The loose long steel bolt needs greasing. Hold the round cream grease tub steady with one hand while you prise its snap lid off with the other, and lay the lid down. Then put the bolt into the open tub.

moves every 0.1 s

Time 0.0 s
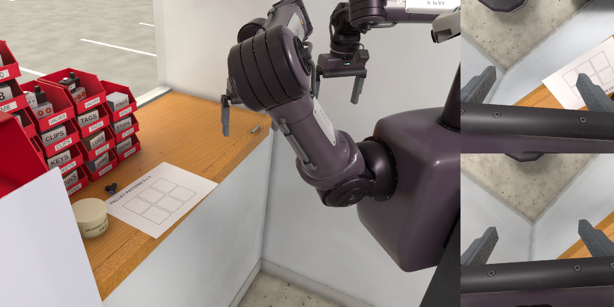C532 R572602474500600500403500474110e646538458 L516607442500600500403500474110e514543367

R502500499 L502499499
L497502498500503502500e504498500
L490507496500509506500e506497498
L479515494499517512500e505498497
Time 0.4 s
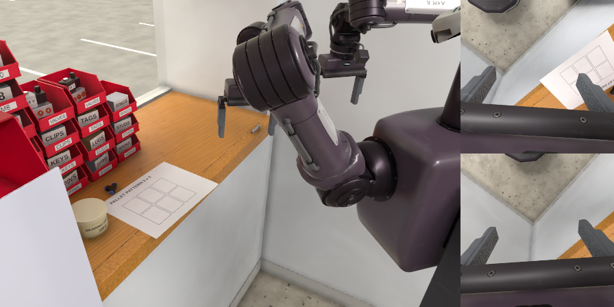C532 R572603474500600500403500474110e646538458 L512610442494600500402494484110e515543366

L467522492498525517500
R501499499 L459527490495530520500
L455529489492532523500
L454529488490533524500
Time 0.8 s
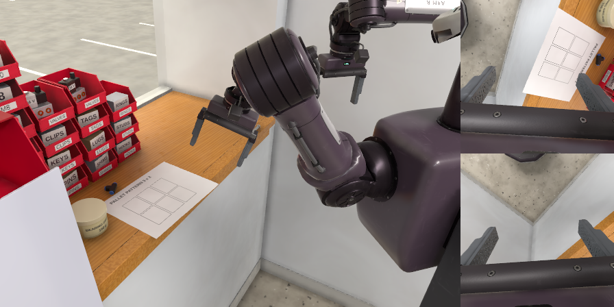C532 R572602474500600500403500474110e646538457 L493622438463593502411465530110e515543364

L455528489487532524500e490505504
L453529488483531526500e488501514
L449532487478532528500
L450531487475530528500e476505532
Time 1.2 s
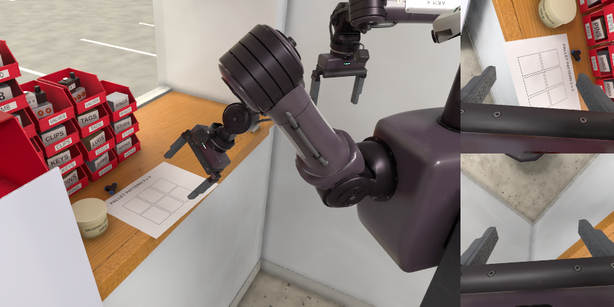C532 R572602474500600500403500474110e646538458 L470636434431572504455453576110e511544369

L454529488475526526500e468514538
L456527489474522525500e469516547
L459525488474518524500e468524551
L462524489475515522500e469532549
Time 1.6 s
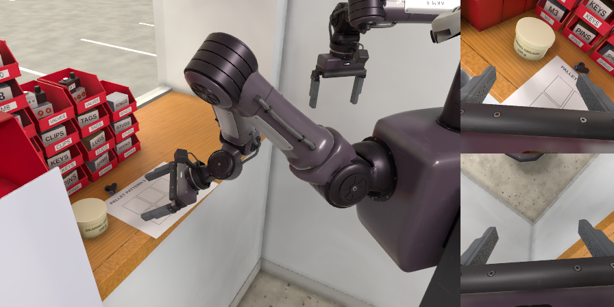C532 R572602474500600500403500474110e646538458 L451649430411545507496479598110e498551388

L463524489478511519500e472534542
L467522490483508514500e480531531
L476517492491504508500e489519517
L486509494497501504500
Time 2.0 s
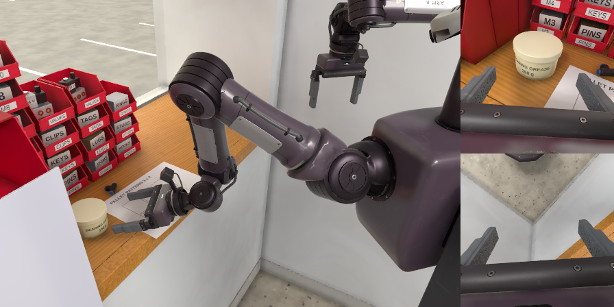C532 R571602474500600500403500474110e647538458 L437657427405530508508500600110e490563402

L496503496
L501500499
hold
hold
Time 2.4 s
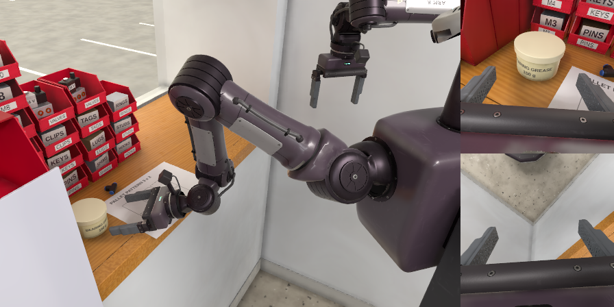C532 R572602474500600500403500474110e647538458 L437658427405529508508500600110e490564402

hold
hold
L503498498
hold
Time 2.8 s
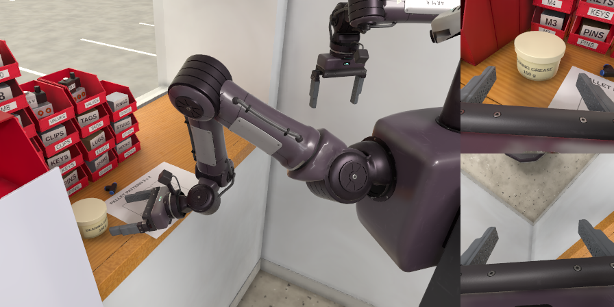C532 R572602474500600500403500474110e646538457 L437658427405529508508500600110e490564402

hold
hold
hold
L500504499
L497508500
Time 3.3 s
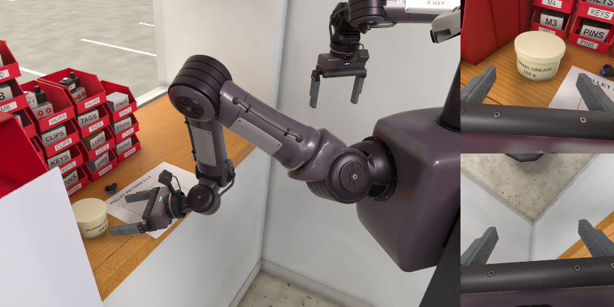C532 R572602474500600500403500474110e646538457 L437658427405529508508500600110e489565402

L491510501
L484511502
L479509501
L477504501
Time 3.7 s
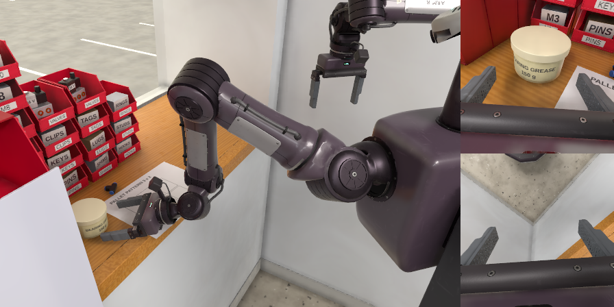C532 R572602474500600500403500474110e646538457 L429664427405529508508500600110e489566406

L477501501
L479500501e503497506
L482499501e501498502
L486499500e501499504
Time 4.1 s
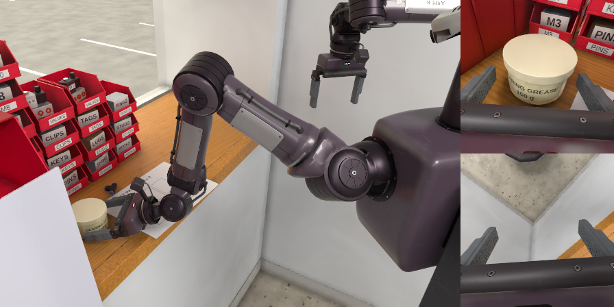C532 R572602474500600500403500474110e647538458 L419664429405529508508500600110e491565409

L492498499e500500502
L496498499e499501497
Le499501497
hold
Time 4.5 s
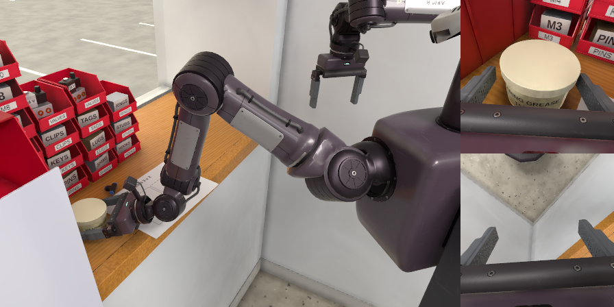C532 R572602474500600500403500474110e647538457 L416664429405529508508500600110e491565408

hold
L502499499500501500460
hold
hold
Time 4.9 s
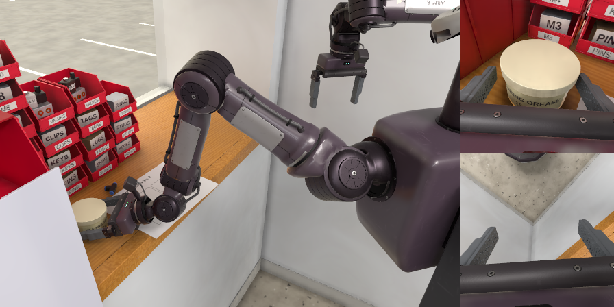C532 R572602474500600500403500474110e646538457 L416664429405529509509500600101e491564409

hold
hold
hold
L501498500
L501495500
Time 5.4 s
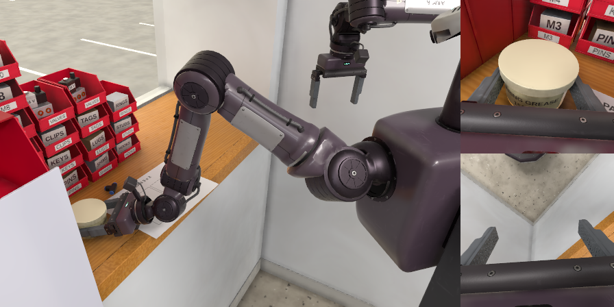C532 R572602474500600500403500474110e646538457 L416664429405529509509500600085e491564409

L501492499
L502487499e502493491
L502483499e502491484
L501485499e501493486
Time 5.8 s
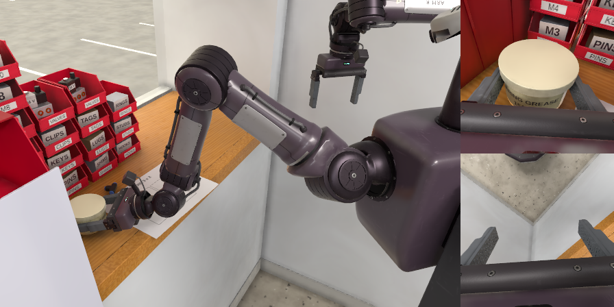C532 R572602474500600500403500474110e647538458 L416660429405529509509500600085e493560405

L501489499e500498490
L501494499e500500496
Le499502500
hold
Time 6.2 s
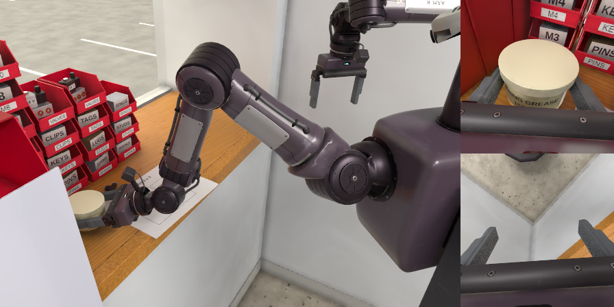C532 R572602474500600500403500474110e647538458 L416657429405529509509500600085e493559403

hold
hold
hold
L502497499
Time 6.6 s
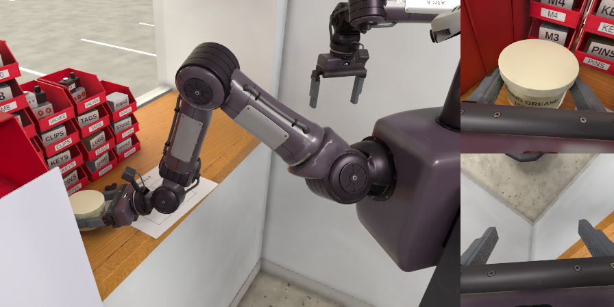C532 R572602474500600500403500474110e647538458 L416657429405529509509500600085e493559403

L502497500
hold
hold
hold
Le497504493
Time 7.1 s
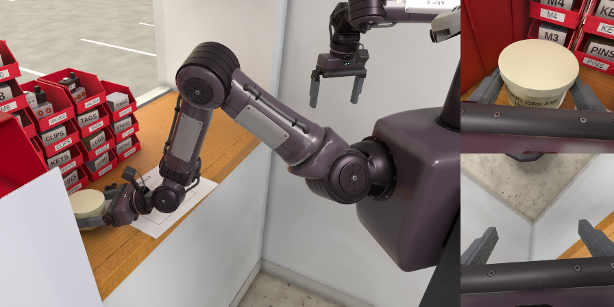C532 R572602474500600500403500474110e647538458 L416657429405529509509500600085e493559402

Le493507479
L502498498e492509471
Le493511470
Le494513471
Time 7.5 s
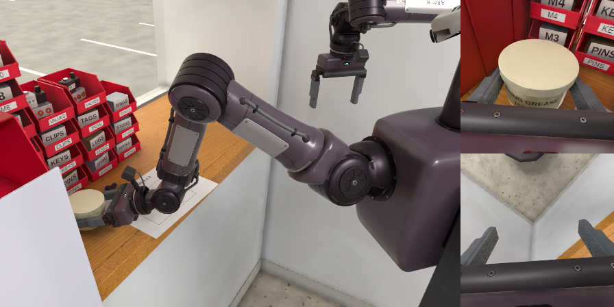C532 R572602474500600500403500474110e647538458 L416657429405529509509500600085e491561391

Le494514473
Le495514475
Le495517469
Le495523459
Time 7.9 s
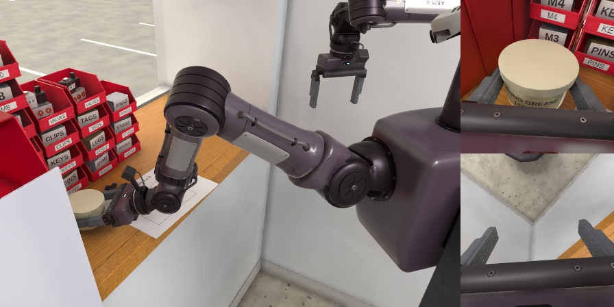C532 R572602474500600500403500474110e647538458 L416657429405529509509500600085e489565381

Le497518474
Le498517477
Le498516481
Le499514485
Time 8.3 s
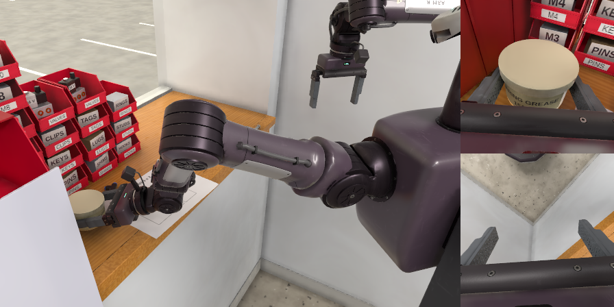C532 R572602473500600500403500474110e647538458 L416657429405529509509500600085e488571371

Le499516483
Le500514485
R500501500501496501500 L504499503500502500500
R497504503501489503500e501498498 L509499510499505498500
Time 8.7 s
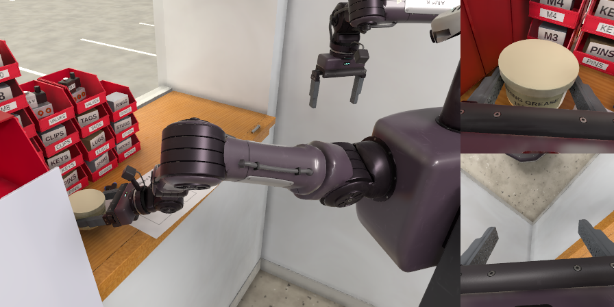C532 R571603474500600501404500472110e647538458 L417657430405530510510500599085e489576365

R492507509502479505500e503499499 L516499521497510496500
R487511514503469507500e502502505 L524499533497516494500
R483514517505462508500e500507513 L530500540496520493500e503488504
R481514518507458508500 L532500543496522494500e503490503
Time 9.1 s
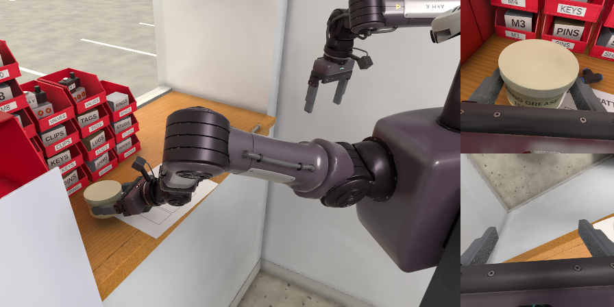C532 R566607479492600502421495439110e649539460 L424658440411537525528503596085e490571366

R480515518509457508500 L532500544497523494500
R479514517511457508500 L532500544497524494500
R480514517512458508500 L534500543497524495500
R480514518513458508500 L534499543498524496500
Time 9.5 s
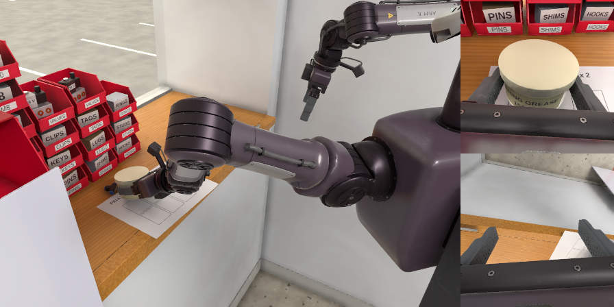C532 R556614489476597507483503401110e650542464 L441659462431548554564504577085e491569368

R480514519515459507500e496504504 L534499544499524496500
R480514519517459507500e494503502 L535499543500525496500
R480514518519459506500e493504503 L535499542500525497500
R480514518520460506500e491506504 L535498542501524498500
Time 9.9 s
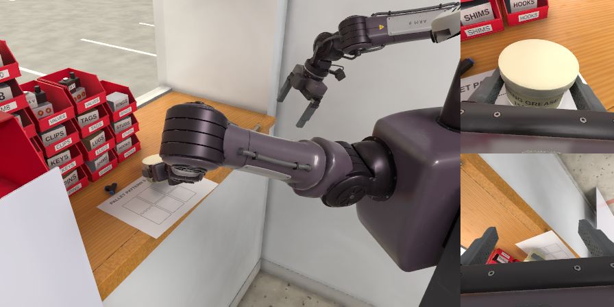C532 R548620497463592510537524410110e648543466 L454659479455552573585501552085e488572370

R480513518521461506500e489506504 L535498542502524498500
R480514518523462506500e488507504 L535498541502524498500
R480514518524463505500 L535498541503524498500
R481513518526464504500e488515511 L536498540504524499500
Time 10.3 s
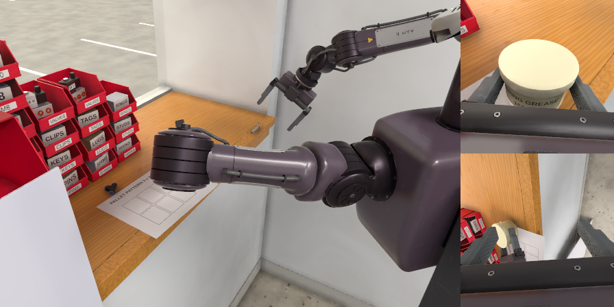C532 R538627505450585514575551458110e643546467 L470659498486551585598498518085e483586374

R480513518527464504500e491521519 L535497540505524499500
R480513518528465504500e492524521 L535497539506523499500
R481513519530467504500e492526521 L535497538507523499500
R481513518531468504500e493529521 L536497538508523499500
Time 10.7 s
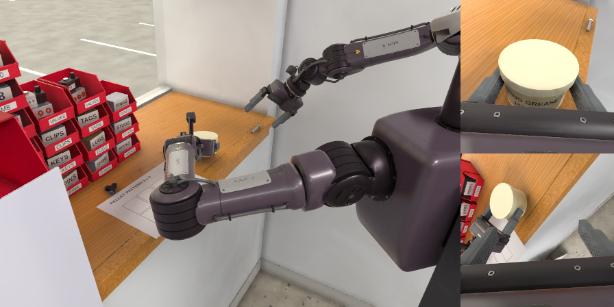C532 R528634515436575518575556534110e641555476 L487658517523543588597496477085e481617381

R481512518532469503500e492530518 L536496537508522499500
R482513518533470502500e490530516 L534497535508521499500
R481512517533472502500e489531514 L528500528507517499500
R481512517532474502500e488533512 L520504518506511500500
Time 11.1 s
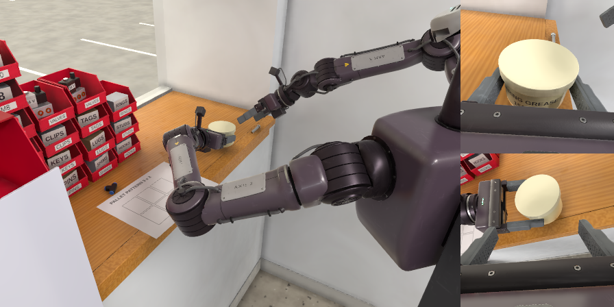C532 R519640524426564520546527584110e638568483 L502658533550532580585499447085e486631402

R482512516526480502500e487534510 L511509508504506500500
R484512514518487501500e485532506 L504511501
R487510511510493501500e485527503 L501510498
R492507508e488521501 L501508498
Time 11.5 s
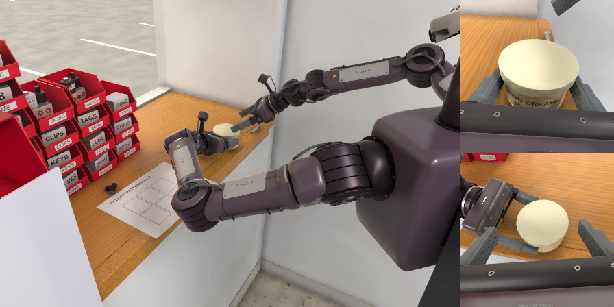C532 R511646531421558521526500597110e633580486 L504663535555529578582500443085e487633406

R497503504e492514500 L502503499
Re495510501 L502501499
L502500499
hold
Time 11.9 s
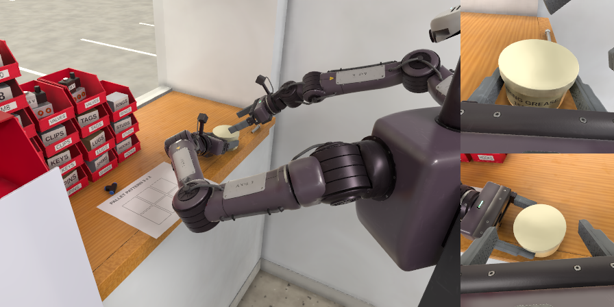C532 R510647533421557521526500597110e632583487 L504664535555529579582500443085e488634406

hold
hold
hold
R503498499
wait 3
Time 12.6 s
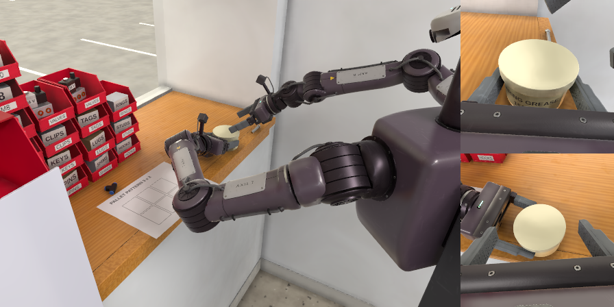C532 R510646533421557521526500597110e632583487 L504664535555529579582500443085e488634406

R498504500500500500496
R494509502e489517498
R491513502e486523498
R489514503e484526496
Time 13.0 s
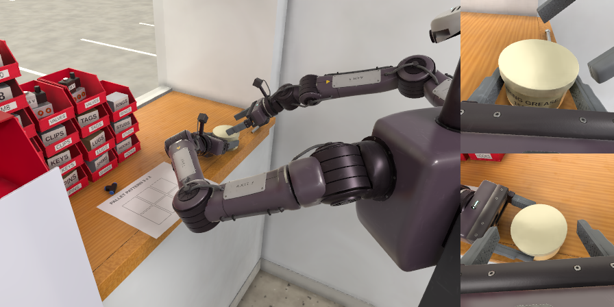C532 R507650534421557521526500597106e629588486 L504664535555529579582500443085e488634406

R489513502e483525494
R492511501e484520493
R494507501e487516493
R496505501
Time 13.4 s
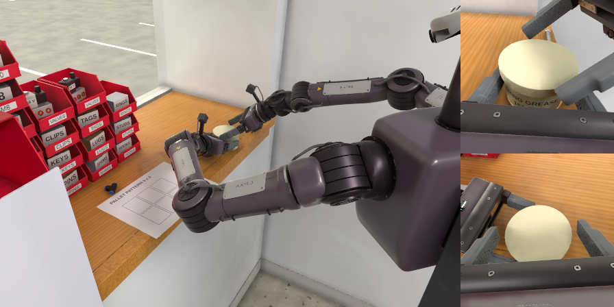C532 R502656535421557521526500597106e623595485 L504664535555529579582500443085e488634406

hold
hold
R502498499500500500472
R502499499
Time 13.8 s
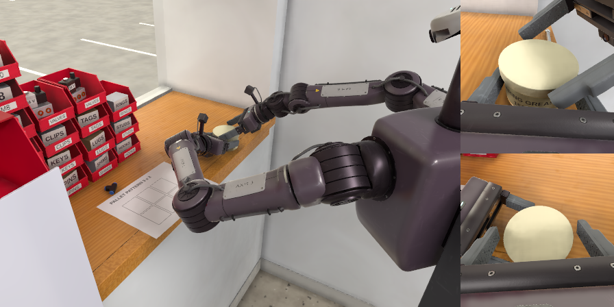C532 R502656535421557521526500597106e622597484 L504664535555529579582500443085e488634406

hold
hold
hold
hold
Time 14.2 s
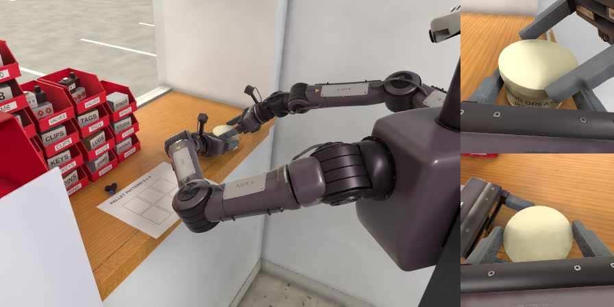C532 R502657535421557521526500597093e622597484 L504664535555529579582500443085e488634406

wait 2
R502498498499500501500
R502497499497500501500
R502496498496500501500
R502495498496500501500
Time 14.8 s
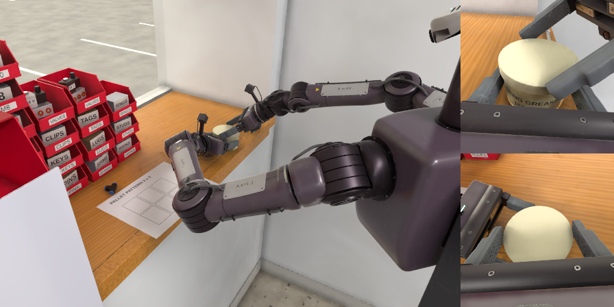C532 R502656535420557519526504597093e622597484 L504664535555528579582500443085e488634406

R502496499496500501500
R502494499497500501500
R503491499498500501500
R503485499500500500500
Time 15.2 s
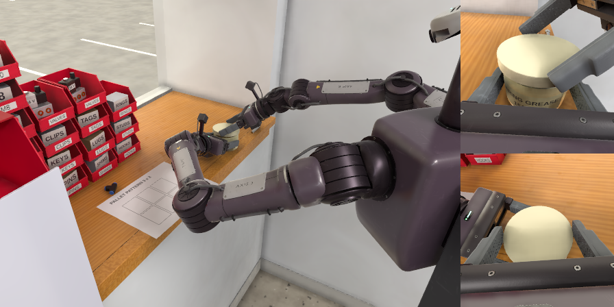C532 R502653535420557516526509596093e623597484 L504664535555529579582500443085e488634406

R503479499503500499500
R502474499505500499500
R502474499505500499500 L501499499
R502480499504500499500 L501495499
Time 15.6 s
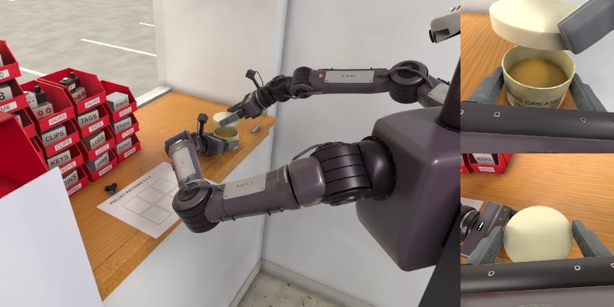C532 R502642535421557520526502597093e624590484 L504664535555529579582500443085e488634406

R502487498 L501489499
R502493498501500500500 L502485499
L502485498
L501490498
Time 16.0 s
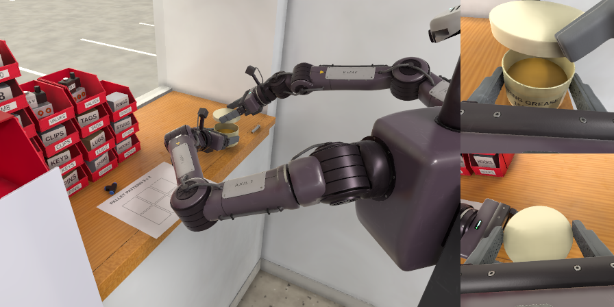C532 R502640535421557521526500597093e624587484 L504660535555529579582500443085e487632406

L501495499
hold
hold
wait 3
R503498498
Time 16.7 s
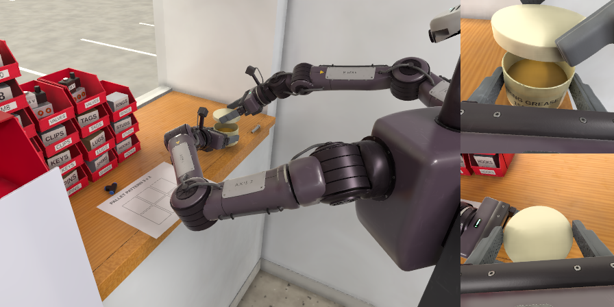C532 R502640535421557521526500597093e624587484 L504659535555529579582500443085e487632406

hold
hold
hold
L498497493
L493495486
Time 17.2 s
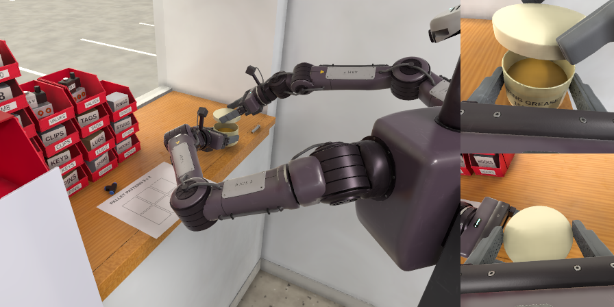C532 R502640535421557521526500597093e625587484 L504659535555529579582500443085e486632405

L485493477498497500500
L478492469497493500500
L474493464495487501500
R503500498 L472493464493482501500
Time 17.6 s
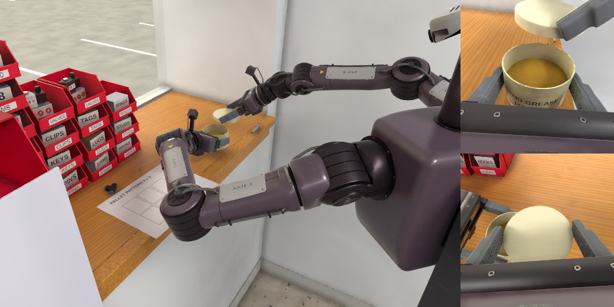C532 R502640535421557521526500597093e625587484 L493656523545534583588498453085e483626390

R503506498 L472493466493481501500
R503513498 L474495468493481501500
R502522497 L477497469494481501500
R502533496 L477496468495480501500e505426491
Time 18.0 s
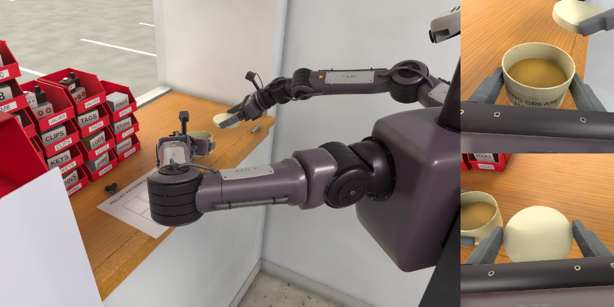C532 R502646534421558521526500597093e624590484 L480655509519544588598496481085e481597377

R502538495 L475494466495479501500e511448489
R502538494 L470493463496478501500
R502533495 L469497460496477501500
R502524497 L468497460497476501500
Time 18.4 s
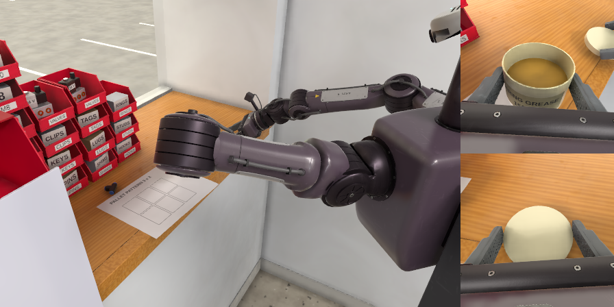C532 R502661533421558521526500597093e623600484 L469654496492550586599497511085e487575372

R503515499 L469497461498476502500
R503509499 L470498460498476502500
R502504499 L470499460499476502500
R502500499 L470499460500476503500
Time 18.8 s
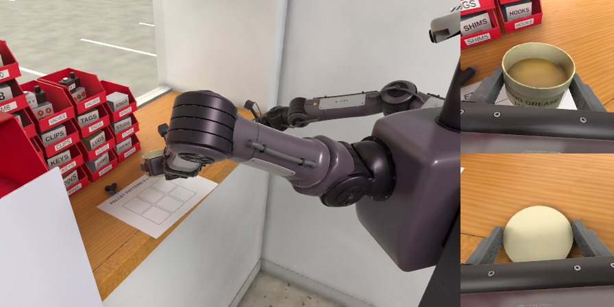C532 R502668533421557521526500597093e622603484 L452653476457552574586500550085e492566368

R502500499500500500515 L470500459500476504500
R502499499 L470500459501476504500
L470500458501476505500
L471501458502476505500
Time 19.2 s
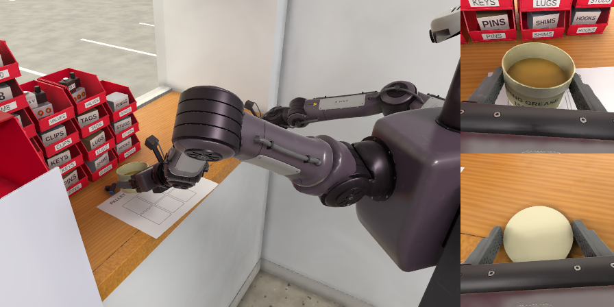C532 R502668533421557521526500597095e622604484 L440654460433548557566503575085e494564366

L472501459503477506500
L472502458503477507500
L472503459503477507500
L475505461504478507500
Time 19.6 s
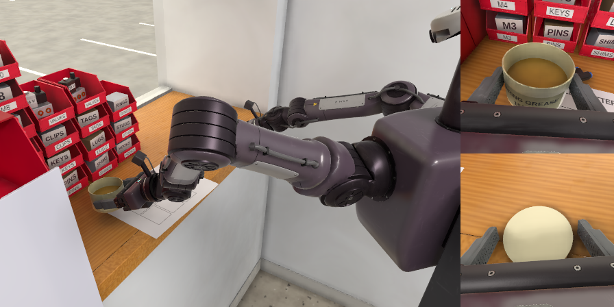C532 R502668533421557521526500597108e622603484 L426655442413539531535503594085e492568365

L479507465504481507500
L485510475502487505500
L491512485501492503500
L497513493
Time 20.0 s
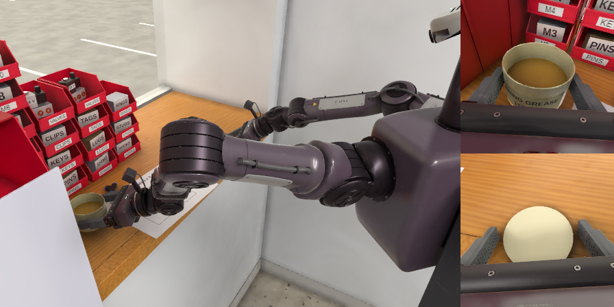C532 R502668533421557521526500597108e622603484 L417659430405530510511500599085e488576366

L501511498500499501500
L502508500
L502504499
hold
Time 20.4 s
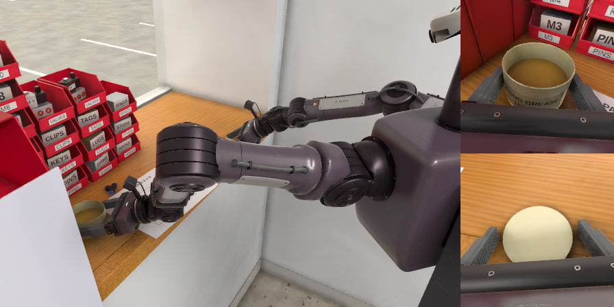C532 R502668533421557521526500597108e622603484 L416664429405529508509500600085e486579368

L502499499500500500523
hold
hold
hold
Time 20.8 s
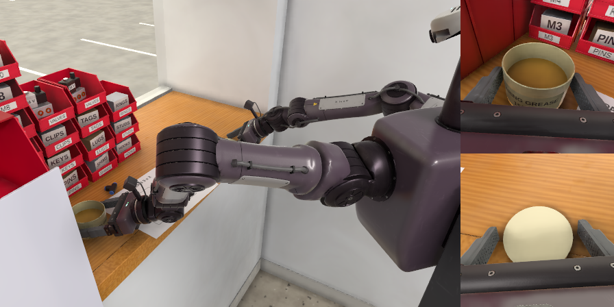C532 R502668533421557521526500597108e622603484 L416664429405529508509500600099e486579368

hold
hold
L501499499
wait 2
R503493498 L508498499
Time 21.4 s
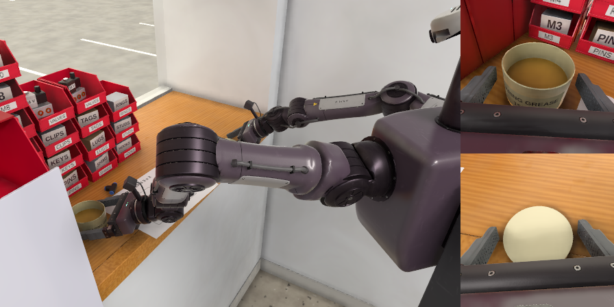C532 R502668533421557521526500597108e622603484 L416664429405529508509500600108e486579368

R505485498 L516497499500500500460
R511475496e513486508 L525495499500500500460
R517470494 L533492500499501500460
R527470489 L536491509496504497500
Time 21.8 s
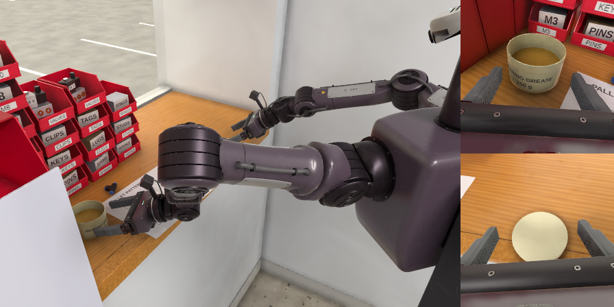C532 R507657531421557521526500597108e629596487 L428662429405531509510502599086e488578365

R536474484 L536493520494508494460
R542477481500500500500 L534496534491512491463
R545480480 L532498544488515488500
R545481479 L531499548487518487500
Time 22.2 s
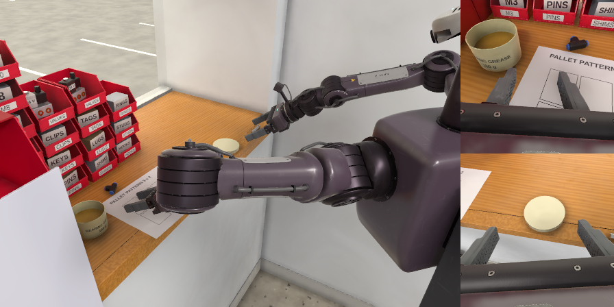C532 R525648522421557522526500597108e649584492 L443661445414547522531513594049e487585363

R545481479 L532500548487519488500
R542482480e540482498 L533499548488520489500
R537484483e533485496 L533498548489521489500
R526490488e523490496 L533499548490522490500
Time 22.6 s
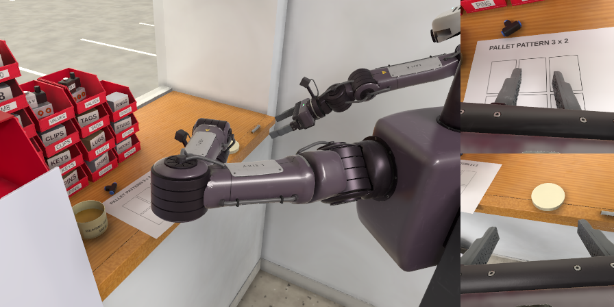C532 R542640514421557522526500597108e667576491 L458661466433565536562522575042e482595370

R515495493e511496498 L533499548492523491500
R506498497 L533498548493523491500
L533498548493524491500
R501500499 L534497548494525492500
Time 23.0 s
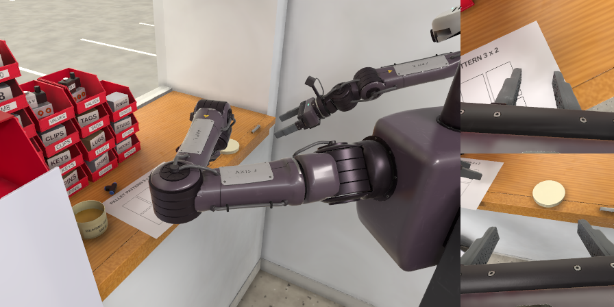C532 R544639513421557521526500597108e671575491 L471661485455576546584520550042e480606382

L535496547496525493500
L536496547498525493500
L535496547499525493500
L534496546499525494500e505513541
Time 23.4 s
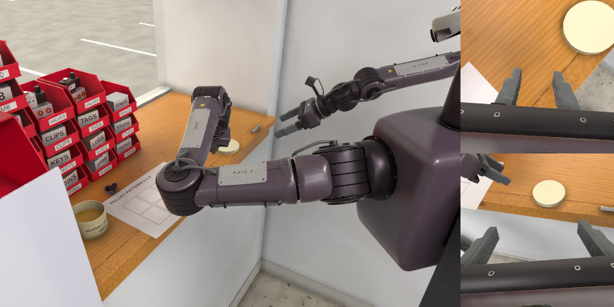C532 R544639513421557521526500597108e671575491 L489659509487583555599511508042e480615398

L535496546501525494500
L535495546503525494500
L535496545503525495500
L535495546505525495500
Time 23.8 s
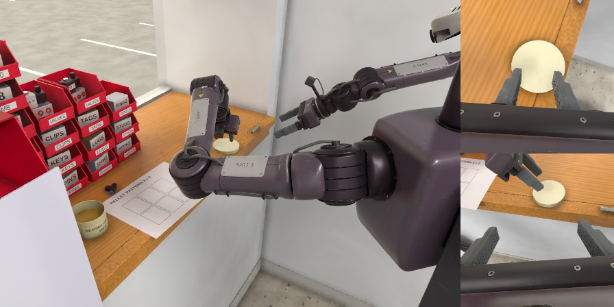C532 R544640513421557521526500597108e671575490 L504658529516581556595502470042e485619416

L535494546507525494500
L534494545507523495500
L533494544507521496500
L532494542506516496500
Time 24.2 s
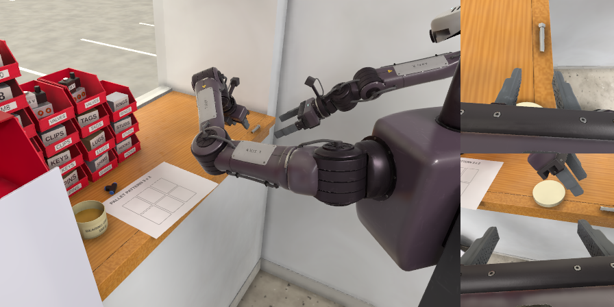C532 R544640513421557521526500597108e671575490 L519656550542573554579499439042e496617436

L528495539505510498500
L521496529
L513497517501501500500
L506498506
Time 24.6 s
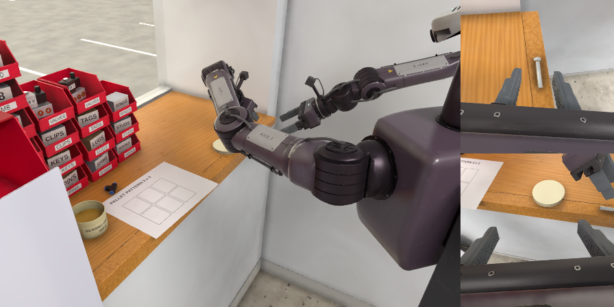C532 R544640513421557521526500597108e671575490 L527655561547571553575500434042e508610451

hold
hold
hold
hold
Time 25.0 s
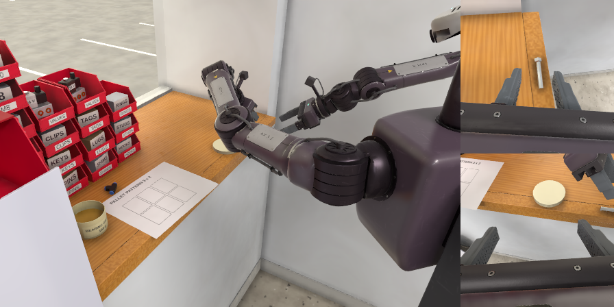C532 R544639513421557521526500597108e671575490 L527655561547571553575500434042e509610451

hold
R502499500 L503500498
R501499500 L503500497
R501500500
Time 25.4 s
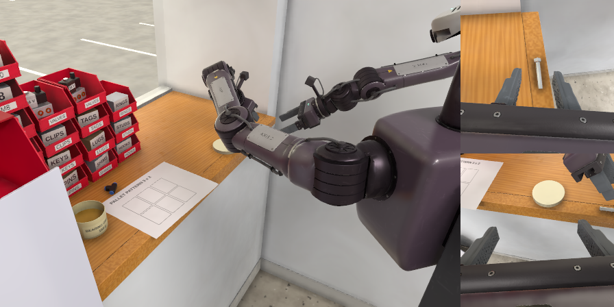C532 R544639513421557521526500597108e671575490 L528655561546571553575500434042e509610451

hold
hold
hold
L506504500500500500492
L509511503500501500500
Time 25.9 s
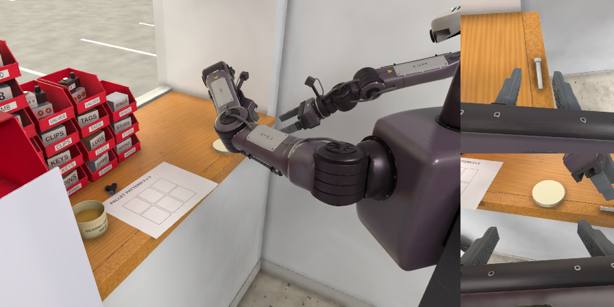C532 R544640513421557521526500597108e671575491 L528656562547571553575500434042e509611451

L513517506500502500500
L515520508500503500500
L513518507
L510514504e526495516
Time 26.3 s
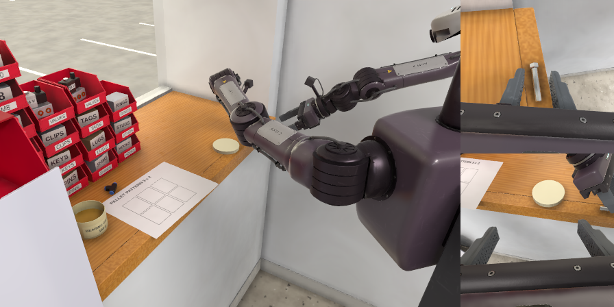C532 R544640513421557521526500597108e671575491 L533664565549571551573499431034e520609458

L507510501e519497510
L505507499e515498507
L504503497e508500504
L503501496e502501501
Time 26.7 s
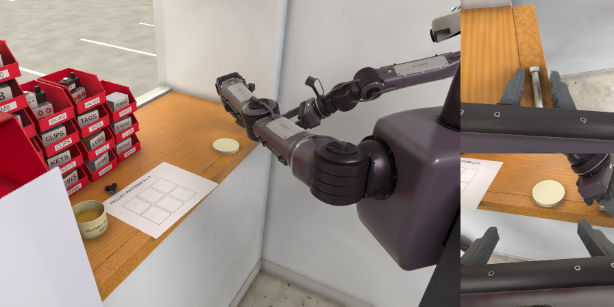C532 R544640513421557521526500597108e671575491 L535668568549571551573500432034e525608460

Le501501500
hold
R501499499
L503499495500500500466
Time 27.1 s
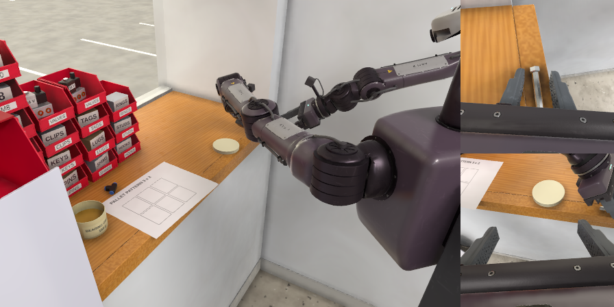C532 R544640513421557521526500597108e671575491 L535669568549571551573500432034e524608460

hold
hold
hold
hold
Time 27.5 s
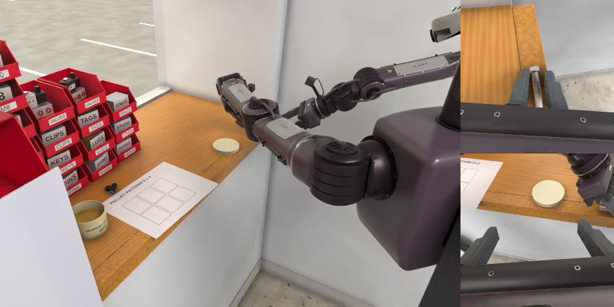C532 R544640513421557521526500597108e671575491 L535669568549571551573499432020e525608460

hold
L502498495
L502493495e496499498
L501486494
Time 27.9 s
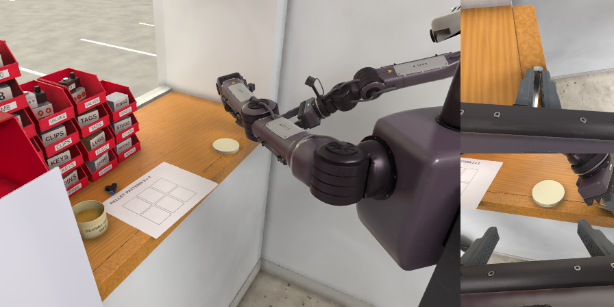C532 R544640513421557521526500597108e671575490 L535668568549571551573499432009e523608460

L500479493
L500475492
L502481492
L502489494
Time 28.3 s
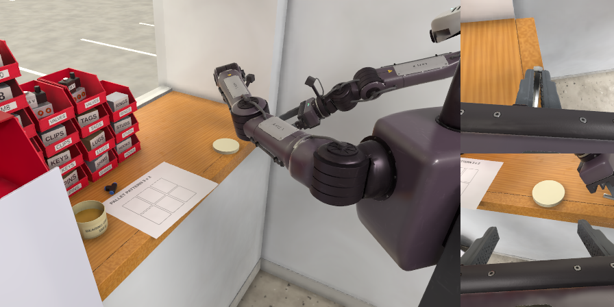C532 R544640513421557521526500597108e671575490 L534659567549571551573500432009e518606457

L502494496
hold
hold
hold
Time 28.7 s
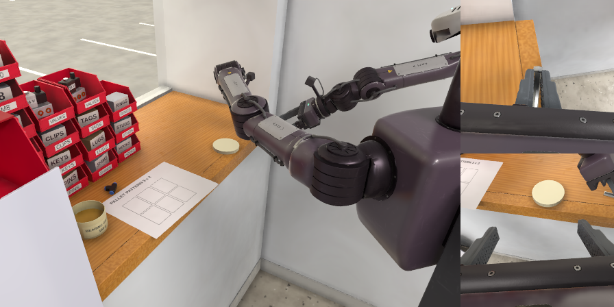C532 R544640513421557521526500597108e671575490 L534658567549571551573499432009e518605457

hold
hold
L502499495
L502499494
hold
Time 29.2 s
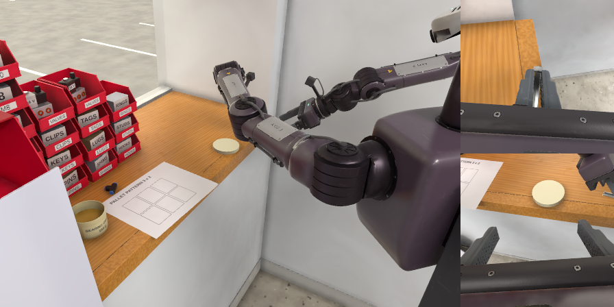C532 R544640513421557521526500597108e671575490 L534658566549571551573500432009e516606456

hold
hold
L497499490499498501500
L490499482497495501500
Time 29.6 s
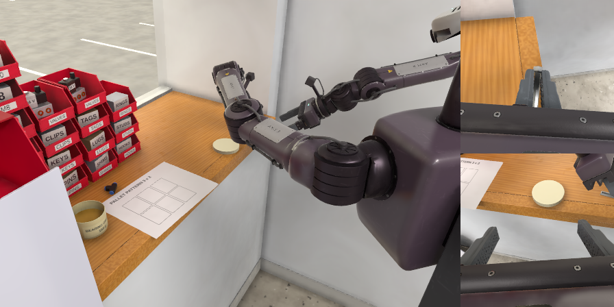C532 R544640513421557521526500597108e671575490 L532658564546572552575499433009e514607455

L480499471495491500500
L472497462493488500500
L467497457492486500500
L467497456492485500500
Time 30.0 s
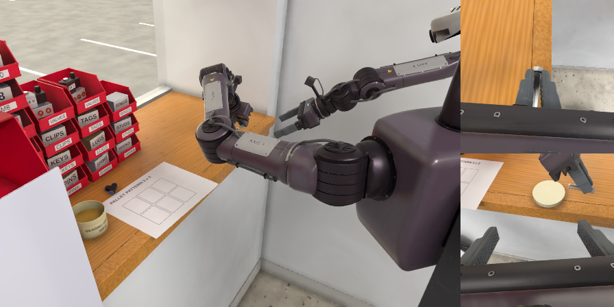C532 R544640513421557521526500597108e671575490 L520657551538577552585494447009e498612440

L467497456492484501500
L467497457492483501500
L466497457493483501500
L465497457494484501500
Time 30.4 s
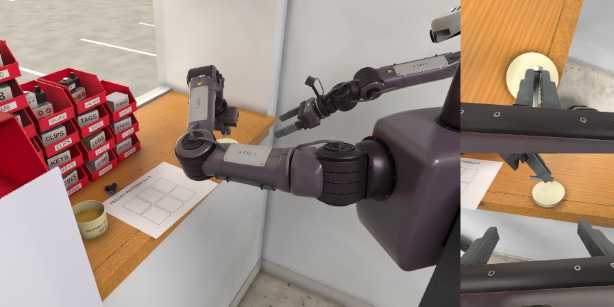C532 R544640513421557521526500597108e671575490 L502656530521584551596491475009e487612424

L465496457495483501500
L466497456495483501500
L466496456495483502500
L466496456496482502500
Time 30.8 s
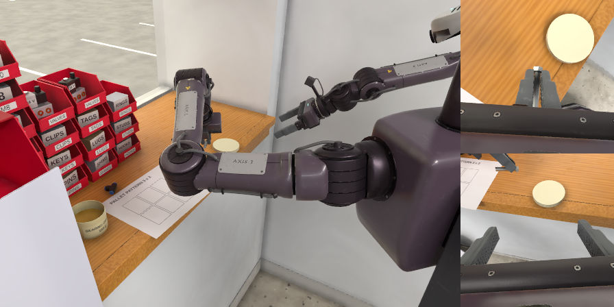C532 R544640513421557521526500597108e671575491 L485655511506587548600493502009e481610408

L465496457497482502500
L465496456497483502500
L465496456497482502500
L466496457498482502500
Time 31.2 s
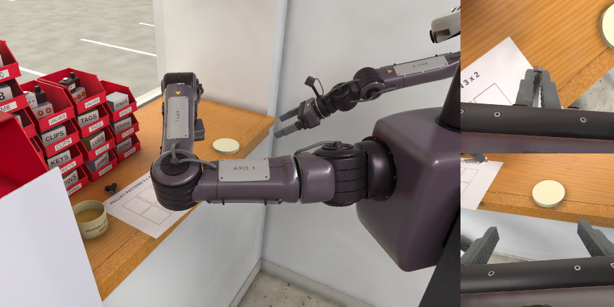C532 R544640513421557521526500597108e671575491 L468654492490589544595496529009e479606392

L466496457499482502500
L465495456500482502500
L465495456500483503500
L466495456501483503500
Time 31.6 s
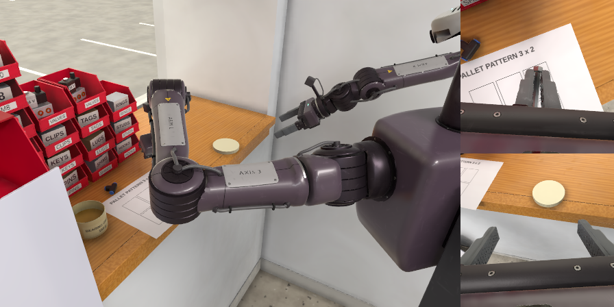C532 R544640513421557521526500597108e671575491 L452652473475589540584499554009e481600376

L466496456501482503500
L465495456502482504500
L466495456502482504500e511492474
L466495456503483504500
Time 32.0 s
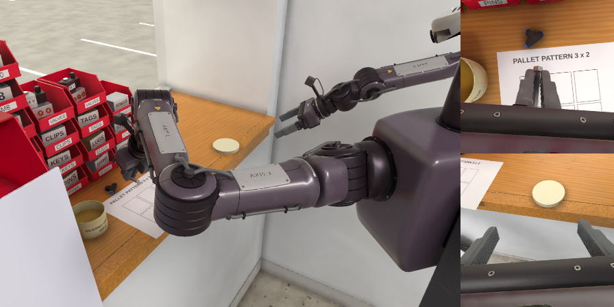C532 R544640513421557521526500597108e671575491 L435650455461586534566501575009e485594362

L466495456503484504500
L466496456503486504500
L468495458502490503500
L472495461501494502500
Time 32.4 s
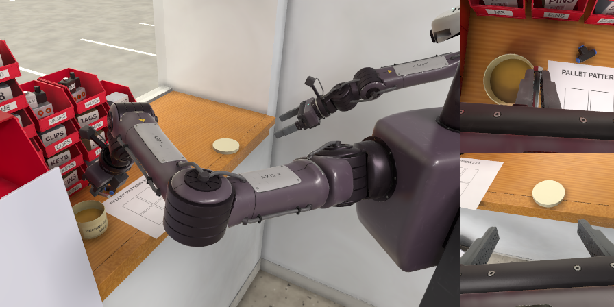C532 R544640513421557521526500597108e671575491 L419649436451582529551500586009e491590353

L479496471
L487497481
L495498491
hold
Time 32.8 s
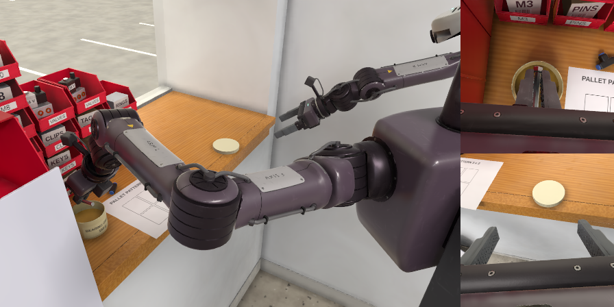C532 R544640513421557521526500597108e671575491 L414648430451582528550500586009e493588350

hold
hold
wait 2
L501498500
L501498502
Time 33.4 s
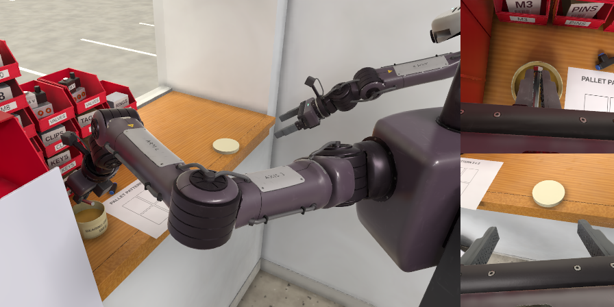C532 R544640513421557521526500597108e671575491 L414648430450582528550500586009e493588350

hold
hold
hold
L501504499501500500500
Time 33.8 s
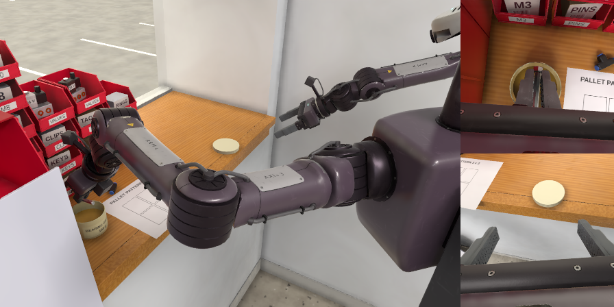C532 R544640513421557521526500597108e671575491 L414648430450582529550500586009e493588350

L501510499
L501516499
L502521499e497504503
L502522499e497507502
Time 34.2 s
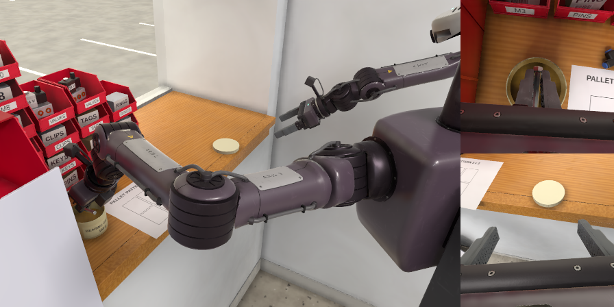C532 R544640513421557521526500597108e671575491 L413656430451582529550500586009e492589350

L502520499e497504503
L502517499
L502514498
L501510499
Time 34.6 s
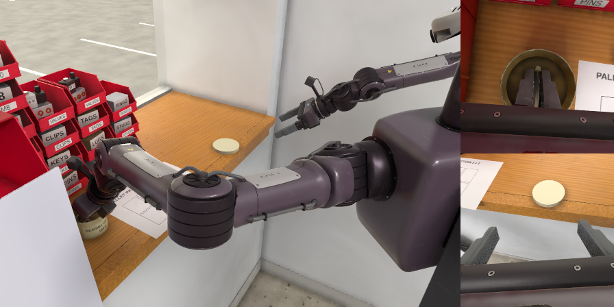C532 R544640513421557521526500597108e671575491 L414664430451582529550500586009e492590351

L501507499
hold
L502499500500500500510
L502498500500500500509
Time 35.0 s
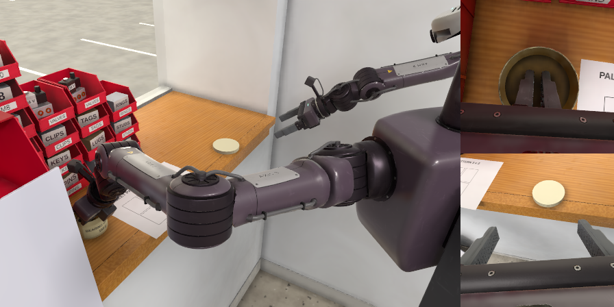C532 R544640513421557521526500597108e671575491 L414666430451582529550500586009e492590351

hold
L501499499
hold
hold
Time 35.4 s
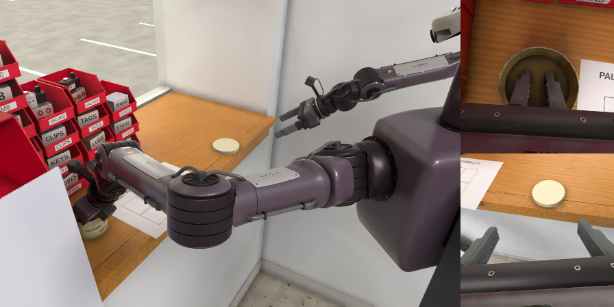C532 R544640513421557521526500597108e671575491 L413666430451582529550500586018e492590351

hold
hold
L502494499
L502489499
L501481499
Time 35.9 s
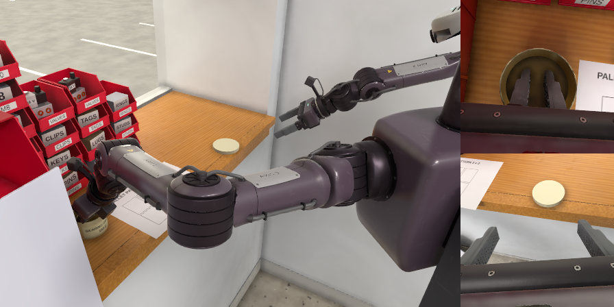C532 R544640513421557521526500597108e671575491 L414664430451582529550500586018e492590351

L502473499500500500527
L506466498
L511464497e504499495
L521466495e508499490
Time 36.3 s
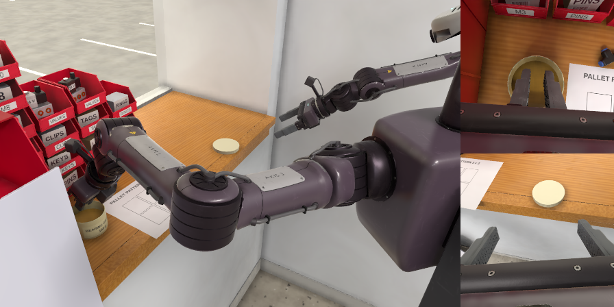C532 R544640513421557521526500597108e671575491 L416651430451582529550500586023e494588349

L530470492e512497486
L533477491
L529483493
L519490495
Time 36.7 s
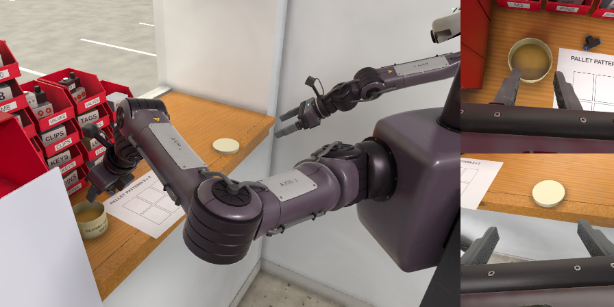C532 R544639513421557521526500597108e671575491 L427641426450582529550500586045e500587342

L510496498
hold
hold
hold
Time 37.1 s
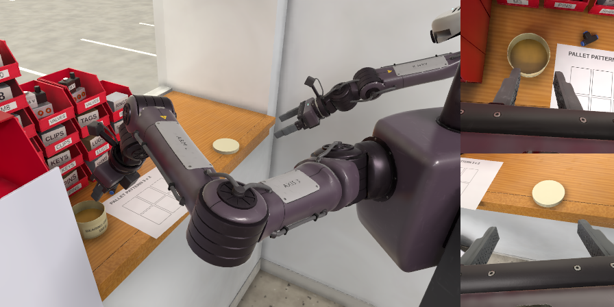C532 R544640513421557521526500597108e671575491 L430640426451582529550500586045e501586341

L502498499
hold
hold
hold
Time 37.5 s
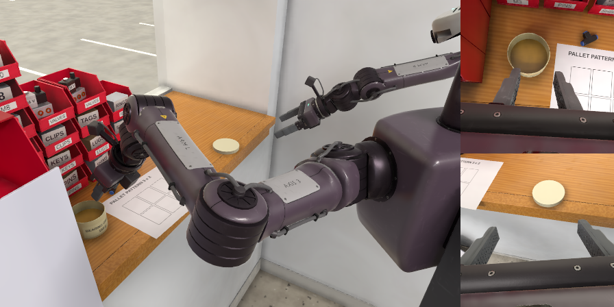C532 R544640513421557521526500597108e671575491 L430639426451582529550500586045e501586341

hold
hold
hold
hold
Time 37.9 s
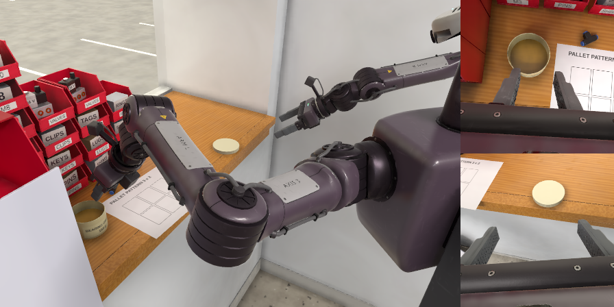C532 R544640513421557521526500597108e671575491 L430639426451582529550500586045e501586341

hold
hold
hold
hold
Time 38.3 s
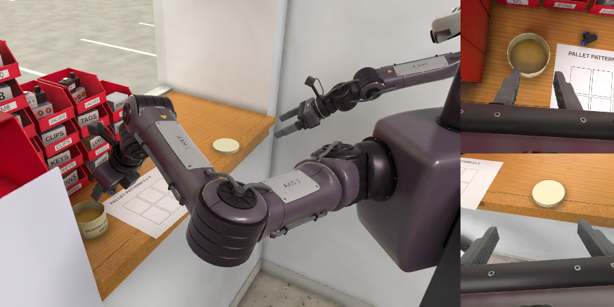C532 R544640513421557521526500597108e671575491 L430639426451582529550500586045e501586341

done
